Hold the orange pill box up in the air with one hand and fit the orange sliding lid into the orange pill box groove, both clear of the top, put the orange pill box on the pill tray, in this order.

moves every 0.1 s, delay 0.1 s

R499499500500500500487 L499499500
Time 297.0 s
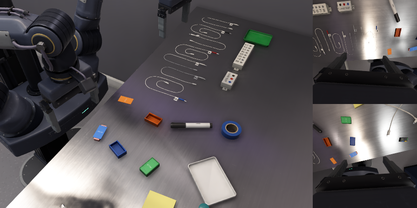C547 R451634364500600500438500422110e374582377 L513630454500600500438500422110e452582501

R501503508500499500500 L498501497499505499500
R504509519500497500475 L498503492498512498500
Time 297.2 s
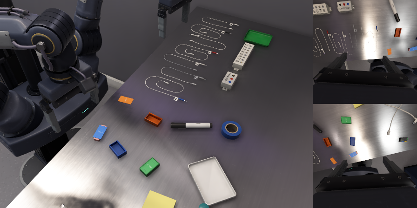C547 R451634364500600500438500422110e374582377 L513630454500600500437500422110e452582501

R509516533500495500500 L497505486497520497500
R512521542500493500462 L496507482496527496500
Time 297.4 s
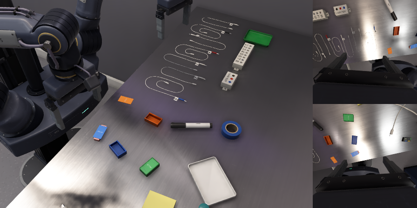C547 R453636369500600500440500420103e375582378 L513631452502600498429500429110e452582501

R514524549500492500500 L496508478495532496500
R514525551500492499478 L495508477494533497500
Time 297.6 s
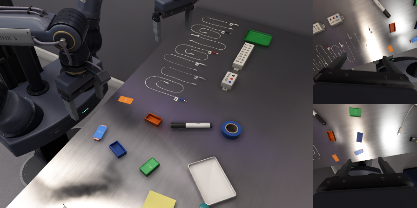C547 R456641378500600500444500417074e377581379 L513632447504600495416500446110e451582501

R515526552500492499500 L495508476493533498500
R515525552500492500491 L495508477493533498500
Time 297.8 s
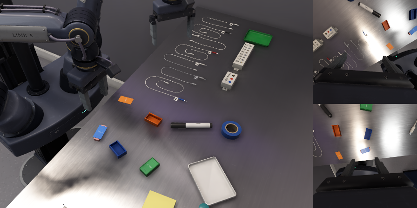C547 R459647389500600500449500414059e380581381 L512634442503599489405500468110e452582501

R514525552500492500500 L494508477493533499500
R514526551501492500500 L493508477493533500500
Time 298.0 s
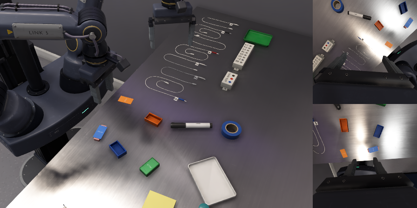C547 R462652400499600499454499411050e385582383 L511636437501599484400500492110e453582500

R514527549501492499500 L493508477493533501500
R514529547501492499500 L493508478493533501500
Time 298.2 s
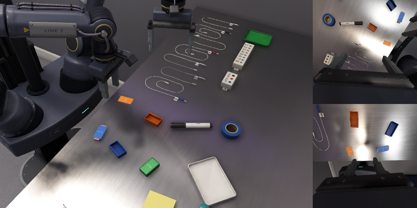C547 R465658411499600500460500408050e391583386 L510638432496598479401500516110e455583499

R510531538500494499500 L492508479494532502500
R507532527500496500500 L492508479494531503500
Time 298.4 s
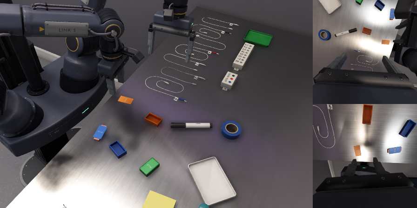C547 R468665420500600500465500406050e397584390 L509640428490597476408500539110e458583497

R503530516 L493507481495529503500
R501525506501499499500 L494506484496525503500
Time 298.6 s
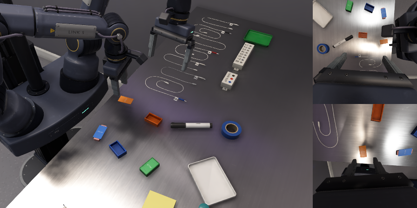C547 R469672426499600499467499406050e402586393 L507642423482595476419500559110e461584494

R499515500 L494504488497519502500
R498506499 L495503491498515502500
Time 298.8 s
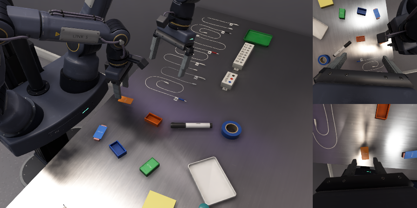C547 R470677426500600500468500405050e405587394 L507643420476594477431500572110e465586491

R498501500500500500500 L496501494498509501500
L498500498499504501500
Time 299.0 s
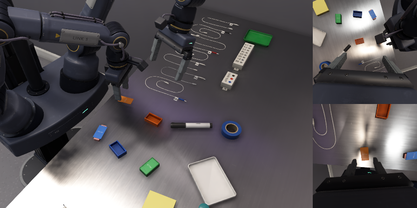C547 R469678426500600500468500405050e405587394 L506644419472594478438500579110e468587489

hold
hold
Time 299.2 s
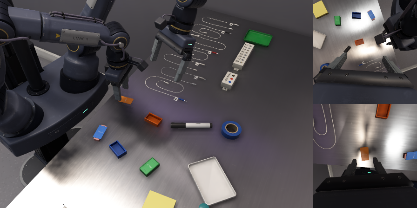C547 R469678426500600500468500405050e405588394 L506644418471593478440500580110e469587489

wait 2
L498499499
R498498499 L497499499
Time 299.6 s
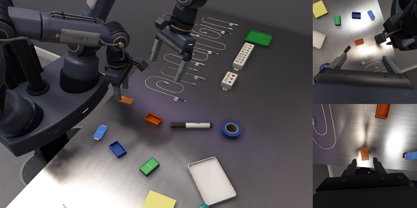C547 R470678426500600500468500405050e405588394 L506644418471593478439500580110e469587488

hold
hold
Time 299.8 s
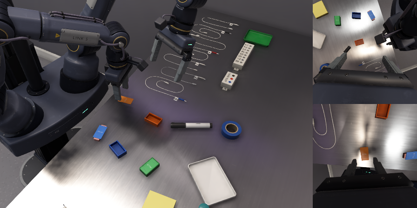C547 R469677426500600500468500405050e405587394 L505644418471593478439500579110e469587488

L498498500
hold
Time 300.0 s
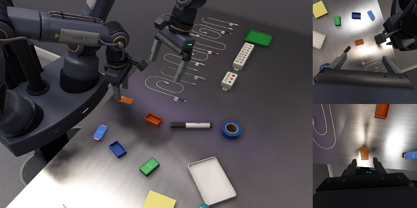C547 R469677426500600500468500405050e405587394 L505644418471593478439500579110e469587488

R498501500500500500496
R498507500
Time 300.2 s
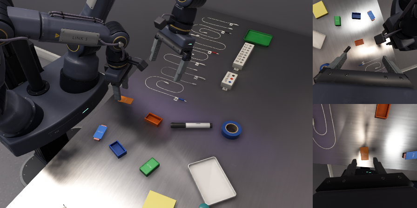C547 R469677426500600500468500405050e405587394 L505644418471593478439500579110e469587489

R499513500500500500491 L499500500
R499515500
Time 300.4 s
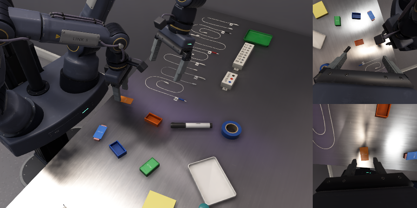C547 R469679426500600500468500405050e405588394 L505644418471593478439500579110e468587489

R499514500500500500490
R498510500
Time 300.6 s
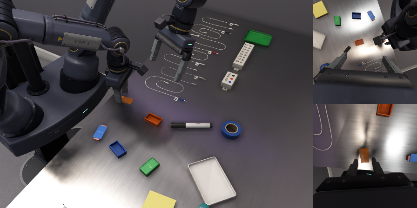C547 R469683426500600500468500405039e407588394 L505644418471593478439500579110e469587489

R499507500
R499503500
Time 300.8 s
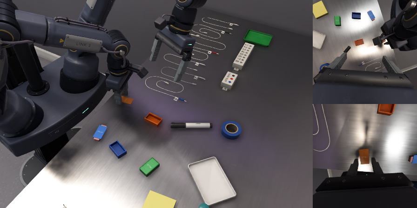C547 R469685426500600500468500405039e408589394 L505644418471593478439500579110e469587489

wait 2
R499502500500500500486
hold
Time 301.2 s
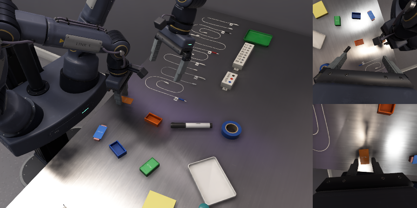C547 R469685426500600500468500405039e408589394 L505644418471593478439500579110e469587488

hold
hold
hold
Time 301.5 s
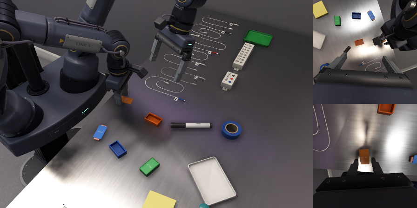C547 R469685426500600500468500405034e408589394 L505644418471593478439500579110e469587488

hold
R499499501 L498500499500502500487
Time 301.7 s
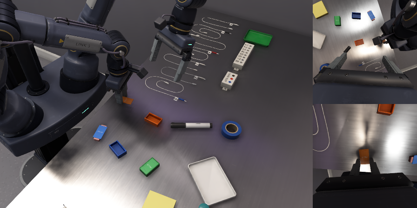C547 R469685426500600500468500405027e408589394 L505644418471593478439500579110e469587488

R499489500 L497503495500508500500
R498477497500498500500 L496508491500516500474
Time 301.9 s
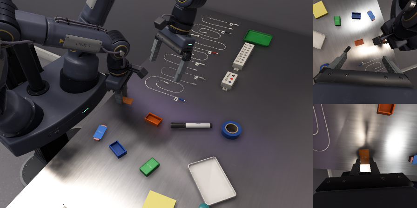C547 R469685426500600500468500405027e408589394 L505644418471593478440500580110e469587488

R495466485500493499500 L494513486500525499500
R492464471500488500500 L494516483500530499461
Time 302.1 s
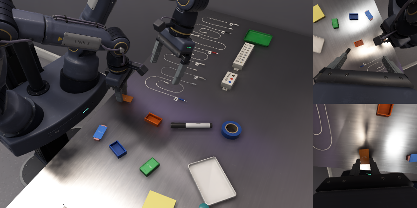C547 R469680426500600500469500405027e406588394 L505646416469593481449500586110e471589486

R489468458500482500500 L494517480500533500500
R487475451500478500500 L495518481500533500477
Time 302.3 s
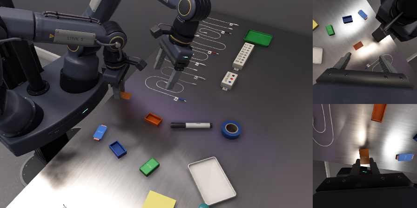C547 R468673420500600500477500403027e401586390 L504649413466593488469500595082e475591481

R486479448500477500500 L494519481500533500500
R486479447500476500500 L494520481500534500500
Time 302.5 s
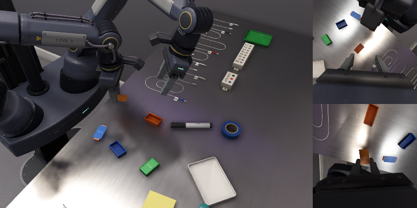C547 R466668410500600500492500400027e395585384 L503653409464593497492500600058e479595475

R486481449499477501500 L495522482501533501500
R487482452499478501500 L496524484501530503500
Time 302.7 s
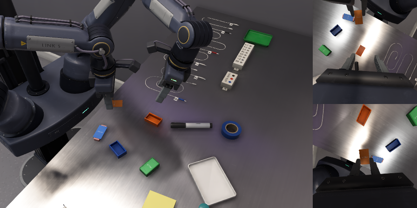C547 R463663398500600501510501400027e389584379 L502657405464593506518500598059e483599468

R489484457499480500500 L496529488502524506500
R491486464500484500500 L496530493504516507497
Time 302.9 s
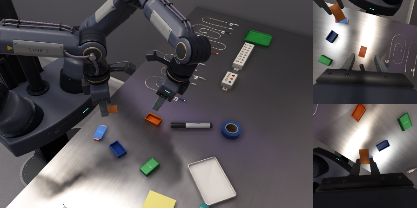C547 R460659388500600500526500403027e385584376 L502662401465592515540500592059e485603461

R493489474500488500500 L497526498504507507500
R495493482500491500500 L498519500504502506500
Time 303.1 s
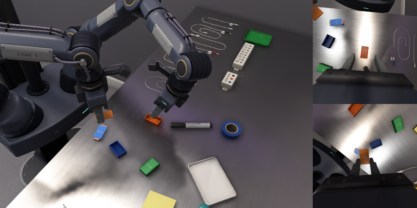C547 R459656380500600500537500407027e382584374 L501669399462590522551500586059e488608456

R497496492 L499510501
R498498498499499500500
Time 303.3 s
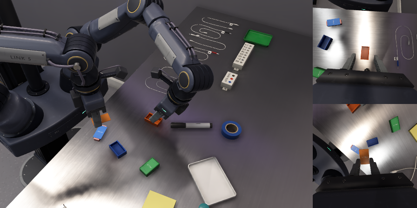C547 R458655376500600501544501410027e380584373 L501673399459587526553500585056e490612453

hold
hold
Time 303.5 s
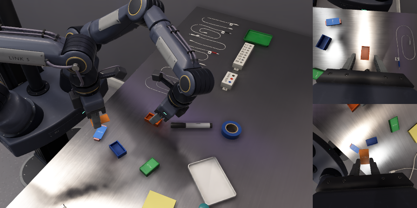C547 R457654375500600500545500411027e380584373 L501674399458587526553500585056e490613453

hold
hold
hold
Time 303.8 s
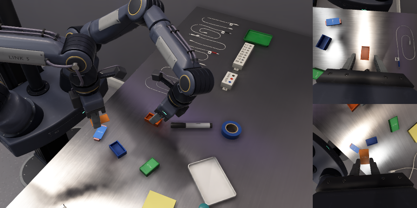C547 R457654375500600500545500410027e380584373 L501674399458587526553500585056e490612453

hold
R500500501 L500500501
L500500502
L500499502500500501500
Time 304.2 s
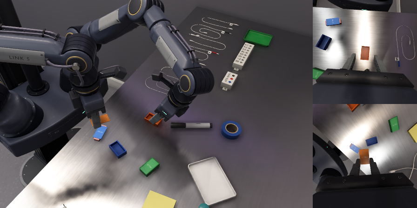C547 R458655375500600500545500410027e380584373 L501674399458587526553500585056e490612453

R499499501 L499499501
hold
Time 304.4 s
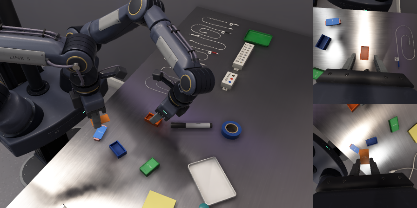C547 R458655375500600500545500410027e380584373 L501674399457587526553500585056e490613453

L499500500500500500496
L498503501501500501500
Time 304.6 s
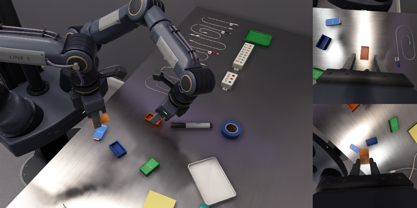C547 R458655375500600500545500410027e380584373 L501674399457586526553500585056e490613453

L498510501502500502491
L497515502502500503500
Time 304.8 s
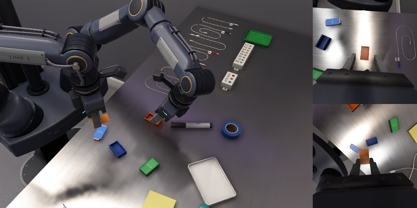C547 R458655375500600500545500410027e380584373 L500676399456586527553500585056e491613453

L497516501502500504491
L497513501502500504500
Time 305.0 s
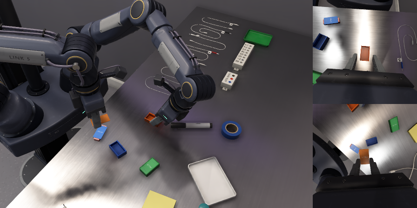C547 R458655375500600500544500410027e380584373 L500679400454584528553500585043e492615452

L498510501
L498505502501500501500
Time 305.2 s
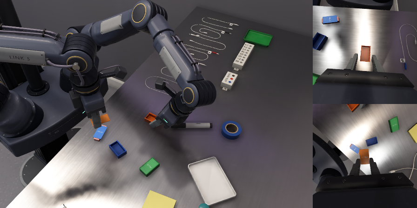C547 R458655375500600500544500410027e380584373 L500682399452582530553500585043e493617451

hold
hold
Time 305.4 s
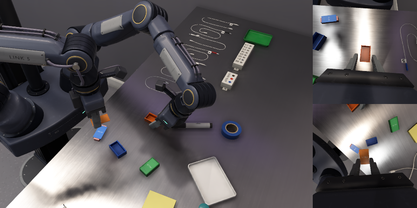C547 R458655375500600500544500410027e380584373 L499683400451582530553500585043e493618451

L500499500500500500460
L500499500500500500460
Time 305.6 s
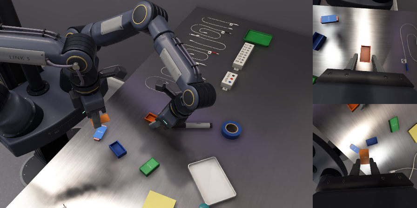C547 R458655375500600500544500410027e380584373 L499683400451582530553500585043e493618450

L499500500500500500460
hold
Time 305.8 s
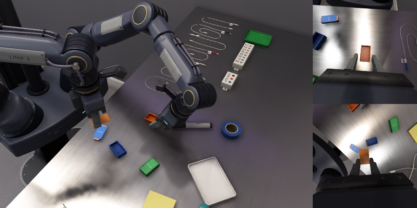C547 R458655375500600500544500410027e380584373 L500683400451582530553500585043e493619450

hold
L499499501500500500470
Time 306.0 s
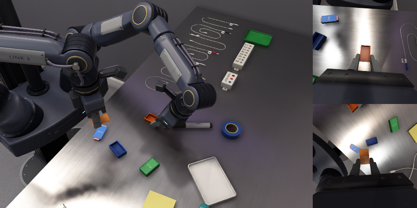C547 R458655375500600500544500410027e380584373 L499683400451582530553500585030e493619450

hold
L499491501
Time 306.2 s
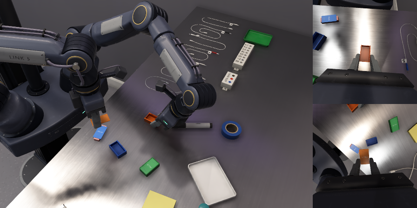C547 R458655375500600500544500410027e380584373 L499683400451582530553500585030e493619450

L499480501500499500500
L495469497500492499500
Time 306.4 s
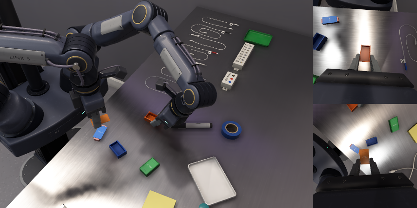C547 R458655375500600500544500410027e380584373 L500681400451582530553500585030e493618450

L488462493500481500500
L484463490500472500500
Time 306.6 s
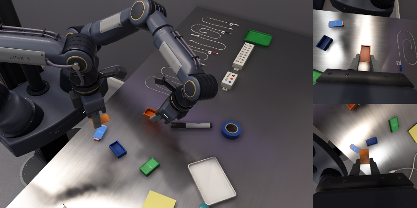C547 R458655375500600500544500410027e380584373 L498674399449582526545500589030e492616451

L482472489500466500500
L481479488500465500500
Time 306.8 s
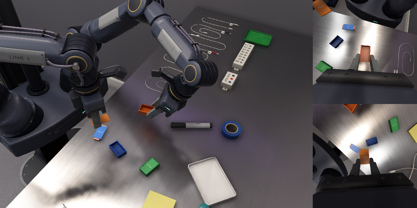C547 R458655375500600500545500410027e380584373 L495666396445582514525500597030e490611455

L482480487499464500500
R506499504 L484482488499467500500
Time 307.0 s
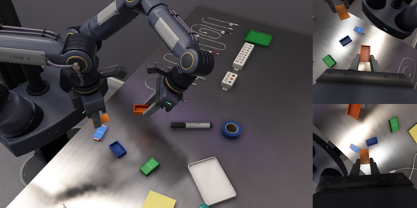C547 R458655375500600500544500410027e380584373 L491662394443582500499500600030e488606461

R516499509 L486484490499471501500
R521500511 L490488493500478501500
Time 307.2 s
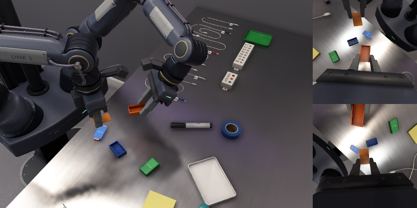C547 R459654376500600500544500410027e381584373 L488659391445582486475500597030e484600467

R520500510 L493491495500484500500
R512499507 L495494497500490500500
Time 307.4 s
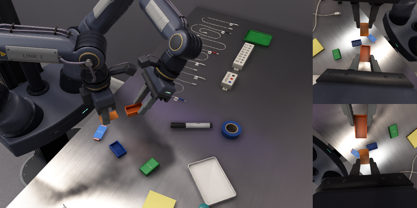C547 R464655378500600500545500410027e386585373 L486657389447582478461500592030e482597471

R505499504
hold
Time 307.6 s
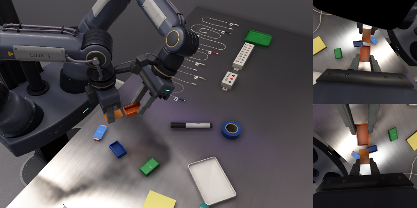C547 R467654380500600500544500410027e389586373 L485655389448582474455500589030e480595472

L499500500
hold
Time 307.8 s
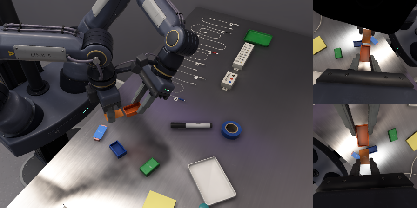C547 R467654380500600500544500410027e389586373 L485656389448582474455500589030e480595473

hold
R500499501
R502498501
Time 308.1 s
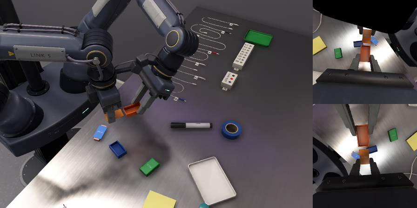C547 R467654380500600500544500410027e389586373 L485656389448582474455500589030e480595473

R503499502
R502499502
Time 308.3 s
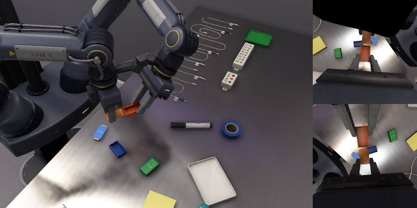C547 R468654380500600500544500410027e390586373 L485656389448582474455500589030e480595473

R502499502
hold
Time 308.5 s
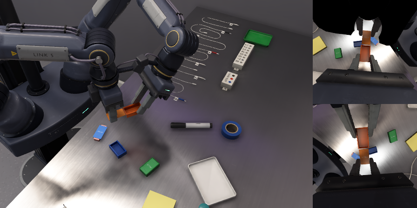C547 R468654380500600500544500410027e390587373 L485656389448582475455500589030e480595473

R502500502
hold
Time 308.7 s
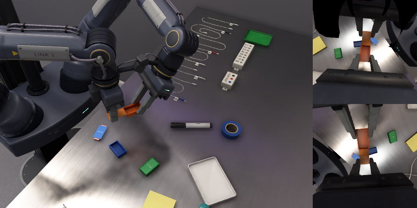C547 R469654381500600500544500410027e391587374 L485656389448582475455500590030e480595473

R501499501
hold
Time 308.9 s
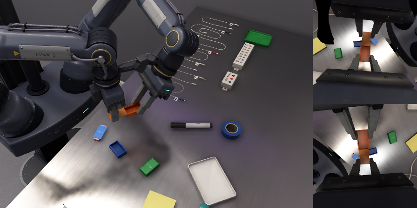C547 R469654381500600500544500410027e391587374 L485656389448582475455500590030e480595473

hold
hold
R503500503
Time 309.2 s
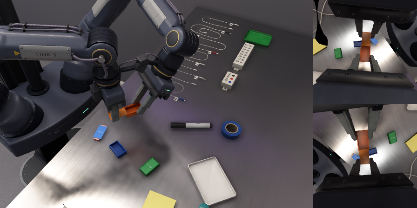C547 R469654381500600500545500410027e392587374 L485656389448582474455500589030e480595473

R508500505
R510499506
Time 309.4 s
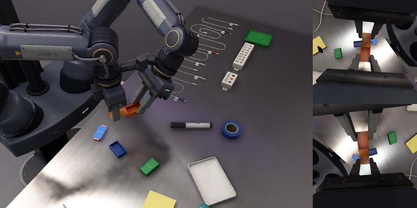C547 R470654381500600500545500410027e392587374 L485656389448582475455500589030e480595473

R510499506500500500509
hold
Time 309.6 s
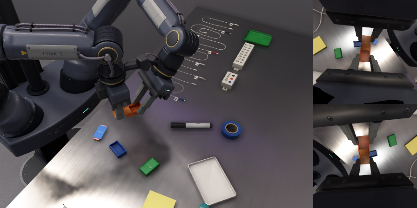C547 R473654383500600500545500410027e395588374 L485656389448582475455500590030e480595473

hold
R499499500
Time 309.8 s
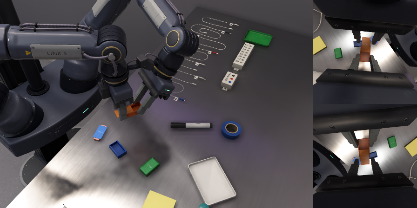C547 R474654383499600500545500410036e396588375 L485656389448582475455500589030e480595473

hold
R493501497
R487502494
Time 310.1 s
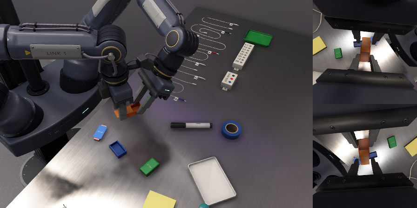C547 R474654383500600500545500410036e396588375 L485656389448582475455500590030e480595473

R485502493
R487502495
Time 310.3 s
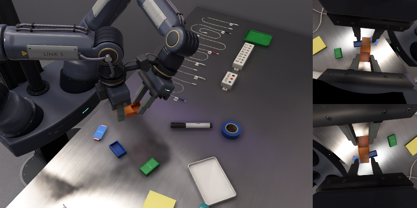C547 R472655382500600500545500411036e394588374 L485656389448582475455500590030e480595473

R492501497500500499500
hold
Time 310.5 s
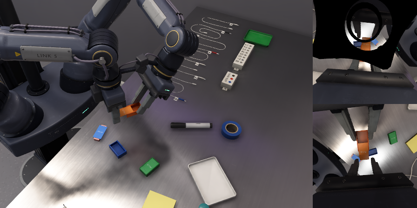C547 R469655381500600500545500410036e392587374 L485656389448582475455500590030e480595473

hold
R499499501500500500477
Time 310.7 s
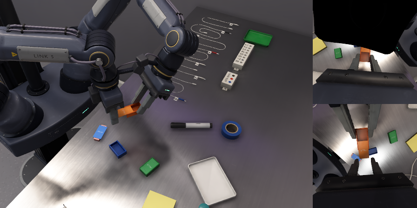C547 R468655380501600500545500410036e390587373 L485656389448582475455500589030e480595473

hold
hold
hold
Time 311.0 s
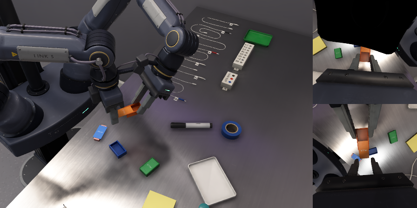C547 R468655380501600500545500410036e391587373 L485656389448582475455500590030e480595473

hold
hold
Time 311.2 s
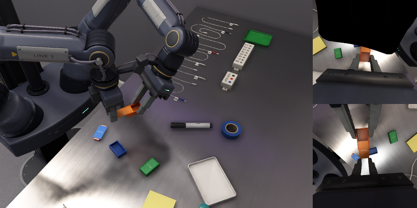C547 R468655380501600500545500410013e390587373 L485656389448582475455500590030e480595473

hold
R503500502
R507500504
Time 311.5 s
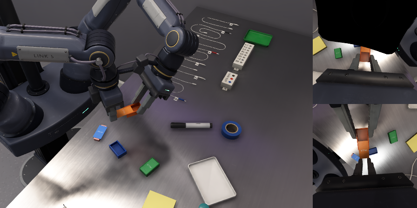C547 R468655380501600500545500410013e390587373 L485656389448582475455500590030e480595473

R510499506
R510499506
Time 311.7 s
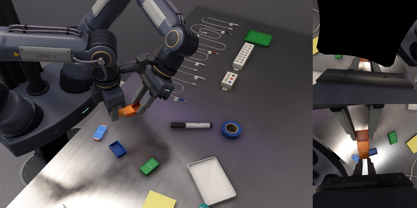C547 R470656381500600500545500410013e392587374 L485656389448582475455500589030e480595473

R509499506
R508499505
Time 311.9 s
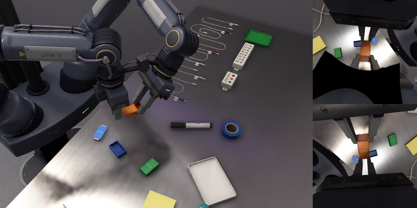C547 R472655382500600500545500410013e394588374 L486656389449582475455500589030e480595473

R506499504
R504499502
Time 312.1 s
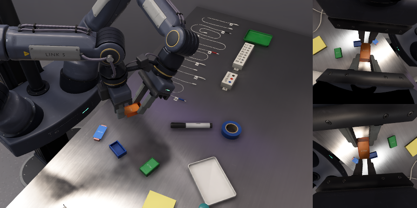C547 R474655383500600500545500410013e396588374 L486656389449582475455500589030e480595473

R502500501
hold
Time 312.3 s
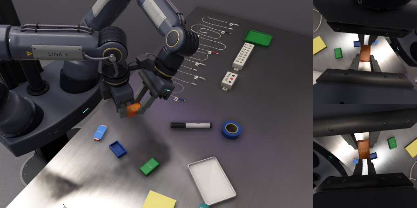C547 R475655384500600500545500410013e397589375 L486656389448582474455500589030e480595473

hold
hold
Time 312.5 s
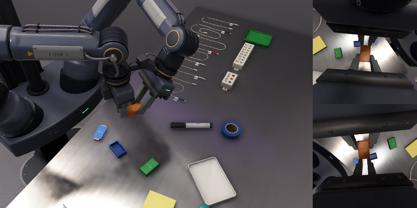C547 R475655384500600500545500410013e397589375 L486656389449582475455500589030e480595473

R491497497
R482493492500500500513 L499499499500499500500
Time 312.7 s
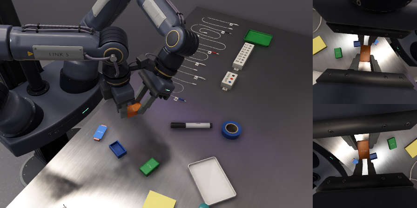C547 R475655384500600500545500411013e397589375 L486656389449582474455500589030e480595473

R474488486 L506501494500494499500
R471483483500500500530 L515503487500487499500
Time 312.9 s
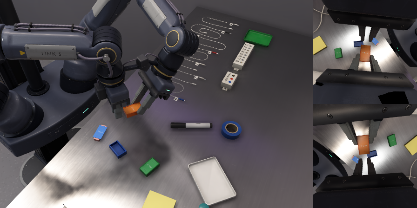C547 R471654381500600500545500411014e394588374 L486656388449582474454500589030e480595473

R473480482 L525505478500479500500
R477479483500500500525 L533506472499473500500
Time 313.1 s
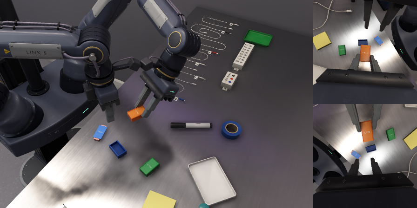C547 R465650378501600500545500411042e388586373 L490657385452582468444500583030e480596472

R482482486 L538508468499469500500
R487486490 L540508467499467500500
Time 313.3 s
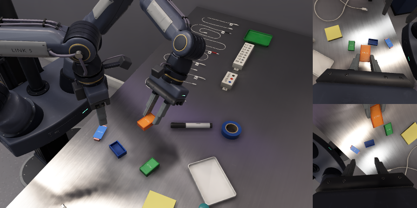C547 R461646374501600500545500411059e383585373 L498658379460582459428500570030e481597470

R492491495 L542508466500465500500
L542507466500465499500
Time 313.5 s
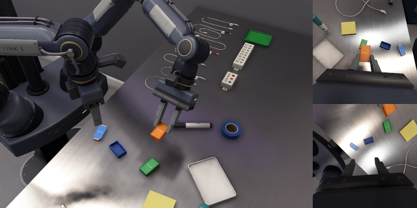C547 R458643372501600500545500411059e380584373 L506660371471582450413499550030e482598467

L542507467499466499500
L543508467499465499500
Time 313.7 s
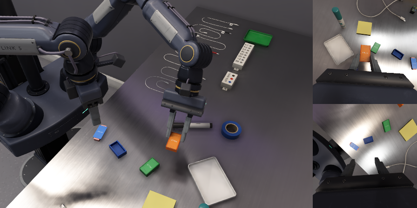C547 R458643372501600500545500411059e379584373 L515662364484582445404499527030e482600462

L543511469499466499500
L540513471500468499500
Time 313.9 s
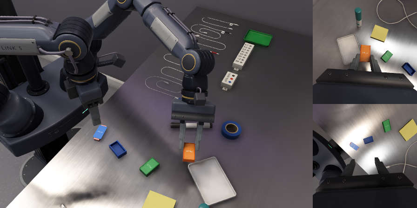C547 R458643372501600500545500411059e379584373 L525664358498582443400499502030e481601456

L533517477500474499500
L523521483499480499500
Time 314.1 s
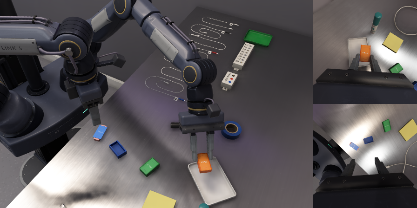C547 R458643372500600500545500411059e379584373 L533667352511582444402500481030e481605449

L513522491499489499500
L504519498
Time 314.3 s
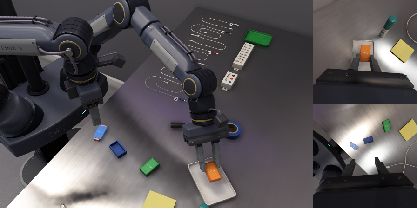C547 R458643372500600500545500411059e379584373 L537672349518582445405500469030e480608443

L501511501500499500500
L499503501
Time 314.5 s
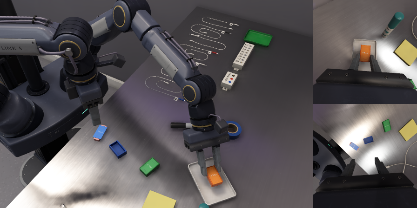C547 R458643372500600500545500411059e379584373 L538676348519581445405500468030e480610442

hold
hold
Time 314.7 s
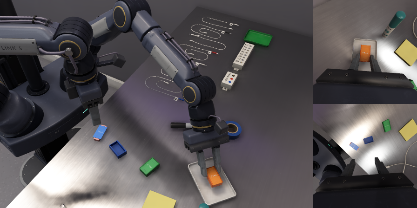C547 R458643372500600500545500411059e379584373 L538676348519581445406500467030e481610441

L499504501
L500509501499500499500
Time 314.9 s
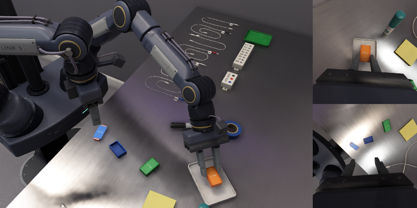C547 R458643372500600500545500411059e379584373 L538676348519581445406500467030e480610441

L500512501
L500509500
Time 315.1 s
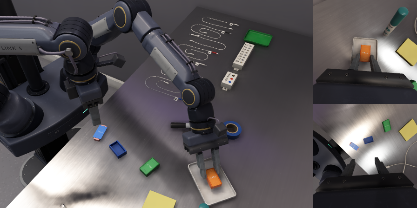C547 R458643372500600500545500411059e379584373 L538679348520581445406500467030e481610441

L499507500499500500500
L499505501
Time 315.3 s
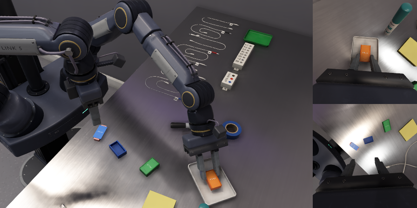C547 R458643372500600500545500411059e379584373 L538681348520581445406500467030e481611441

L499502501
hold
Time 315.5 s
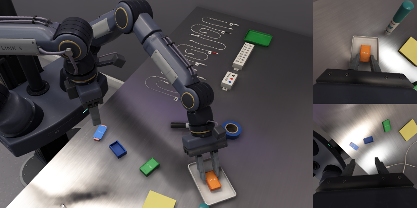C547 R458643372500600500545500411059e379584373 L538682348520580444406500467030e482611441

hold
L499500501500500500514
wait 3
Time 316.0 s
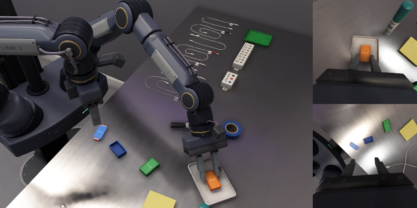C547 R458643372500600500545500411059e379584373 L538682348520580444406500467030e482611442

hold
hold
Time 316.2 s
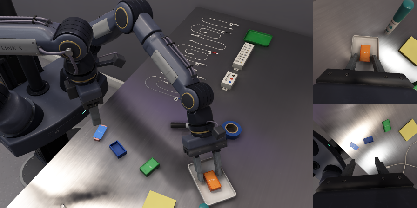C547 R458643372500600500545500411059e379584373 L538682348519580444406500467044e482611441

L499493502
L498483504
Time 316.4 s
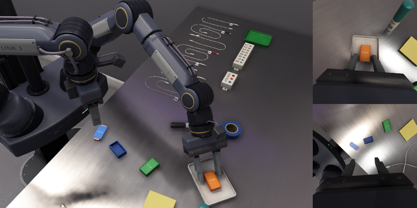C547 R458643372500600500545500411059e379584373 L538682348519581444406500467044e482611441

L496472511
L493464519
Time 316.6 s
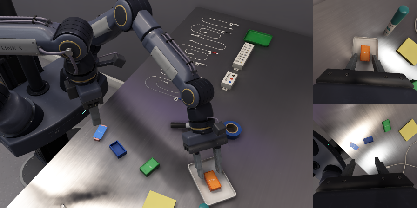C547 R458643372500600500545500411059e379584373 L538678349520580444406500467044e481610442

L491461526500500500513e486474522
L489464529
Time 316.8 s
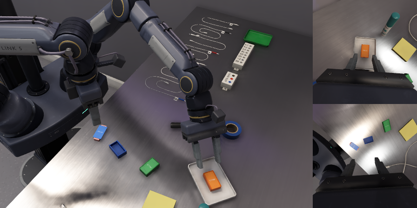C547 R458643372500600500545500411059e379584373 L536670354520580444406500467044e479605446

L490469528500500500526
L492476523
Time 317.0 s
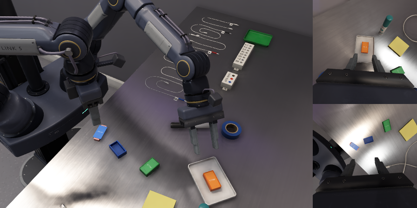C547 R458643372500600500545500411059e379584373 L534663360520580444406500467044e475599452

L495484515
L497493507
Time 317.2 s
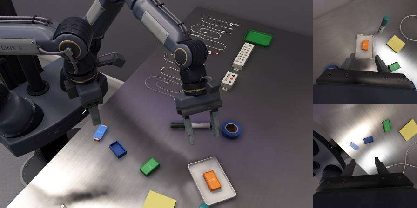C547 R458643372500600500545500411059e379584373 L532658364520580444406500467069e473595457

hold
hold
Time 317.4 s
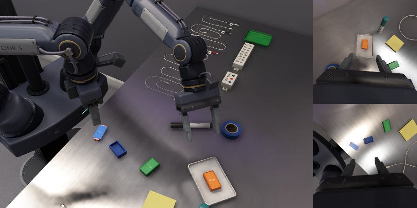C547 R458643372500600500545500411059e379584373 L532657365520580444406500467070e473594458

hold
hold
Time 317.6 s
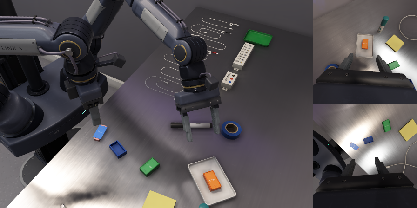C547 R458643372500600500545500411059e379584373 L532657365520580444406500467070e473594458

hold
hold
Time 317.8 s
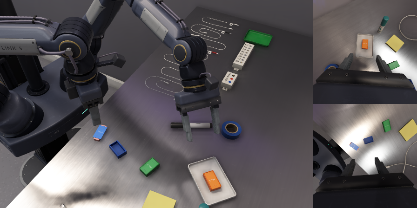C547 R458643372500600500545500411059e379584373 L532657365520580444406500467070e473594458

hold
hold
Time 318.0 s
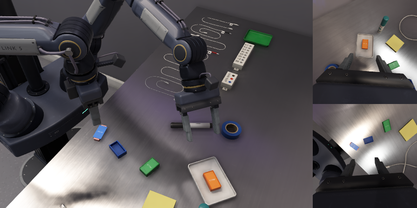C547 R458643372500600500545500411059e379584373 L532657365520580444406500467070e473594458

hold
hold
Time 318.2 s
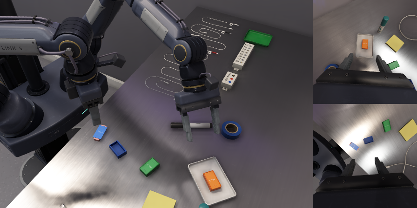C547 R458643372500600500545500411059e379584373 L532657365520580444406500467070e473594458

done
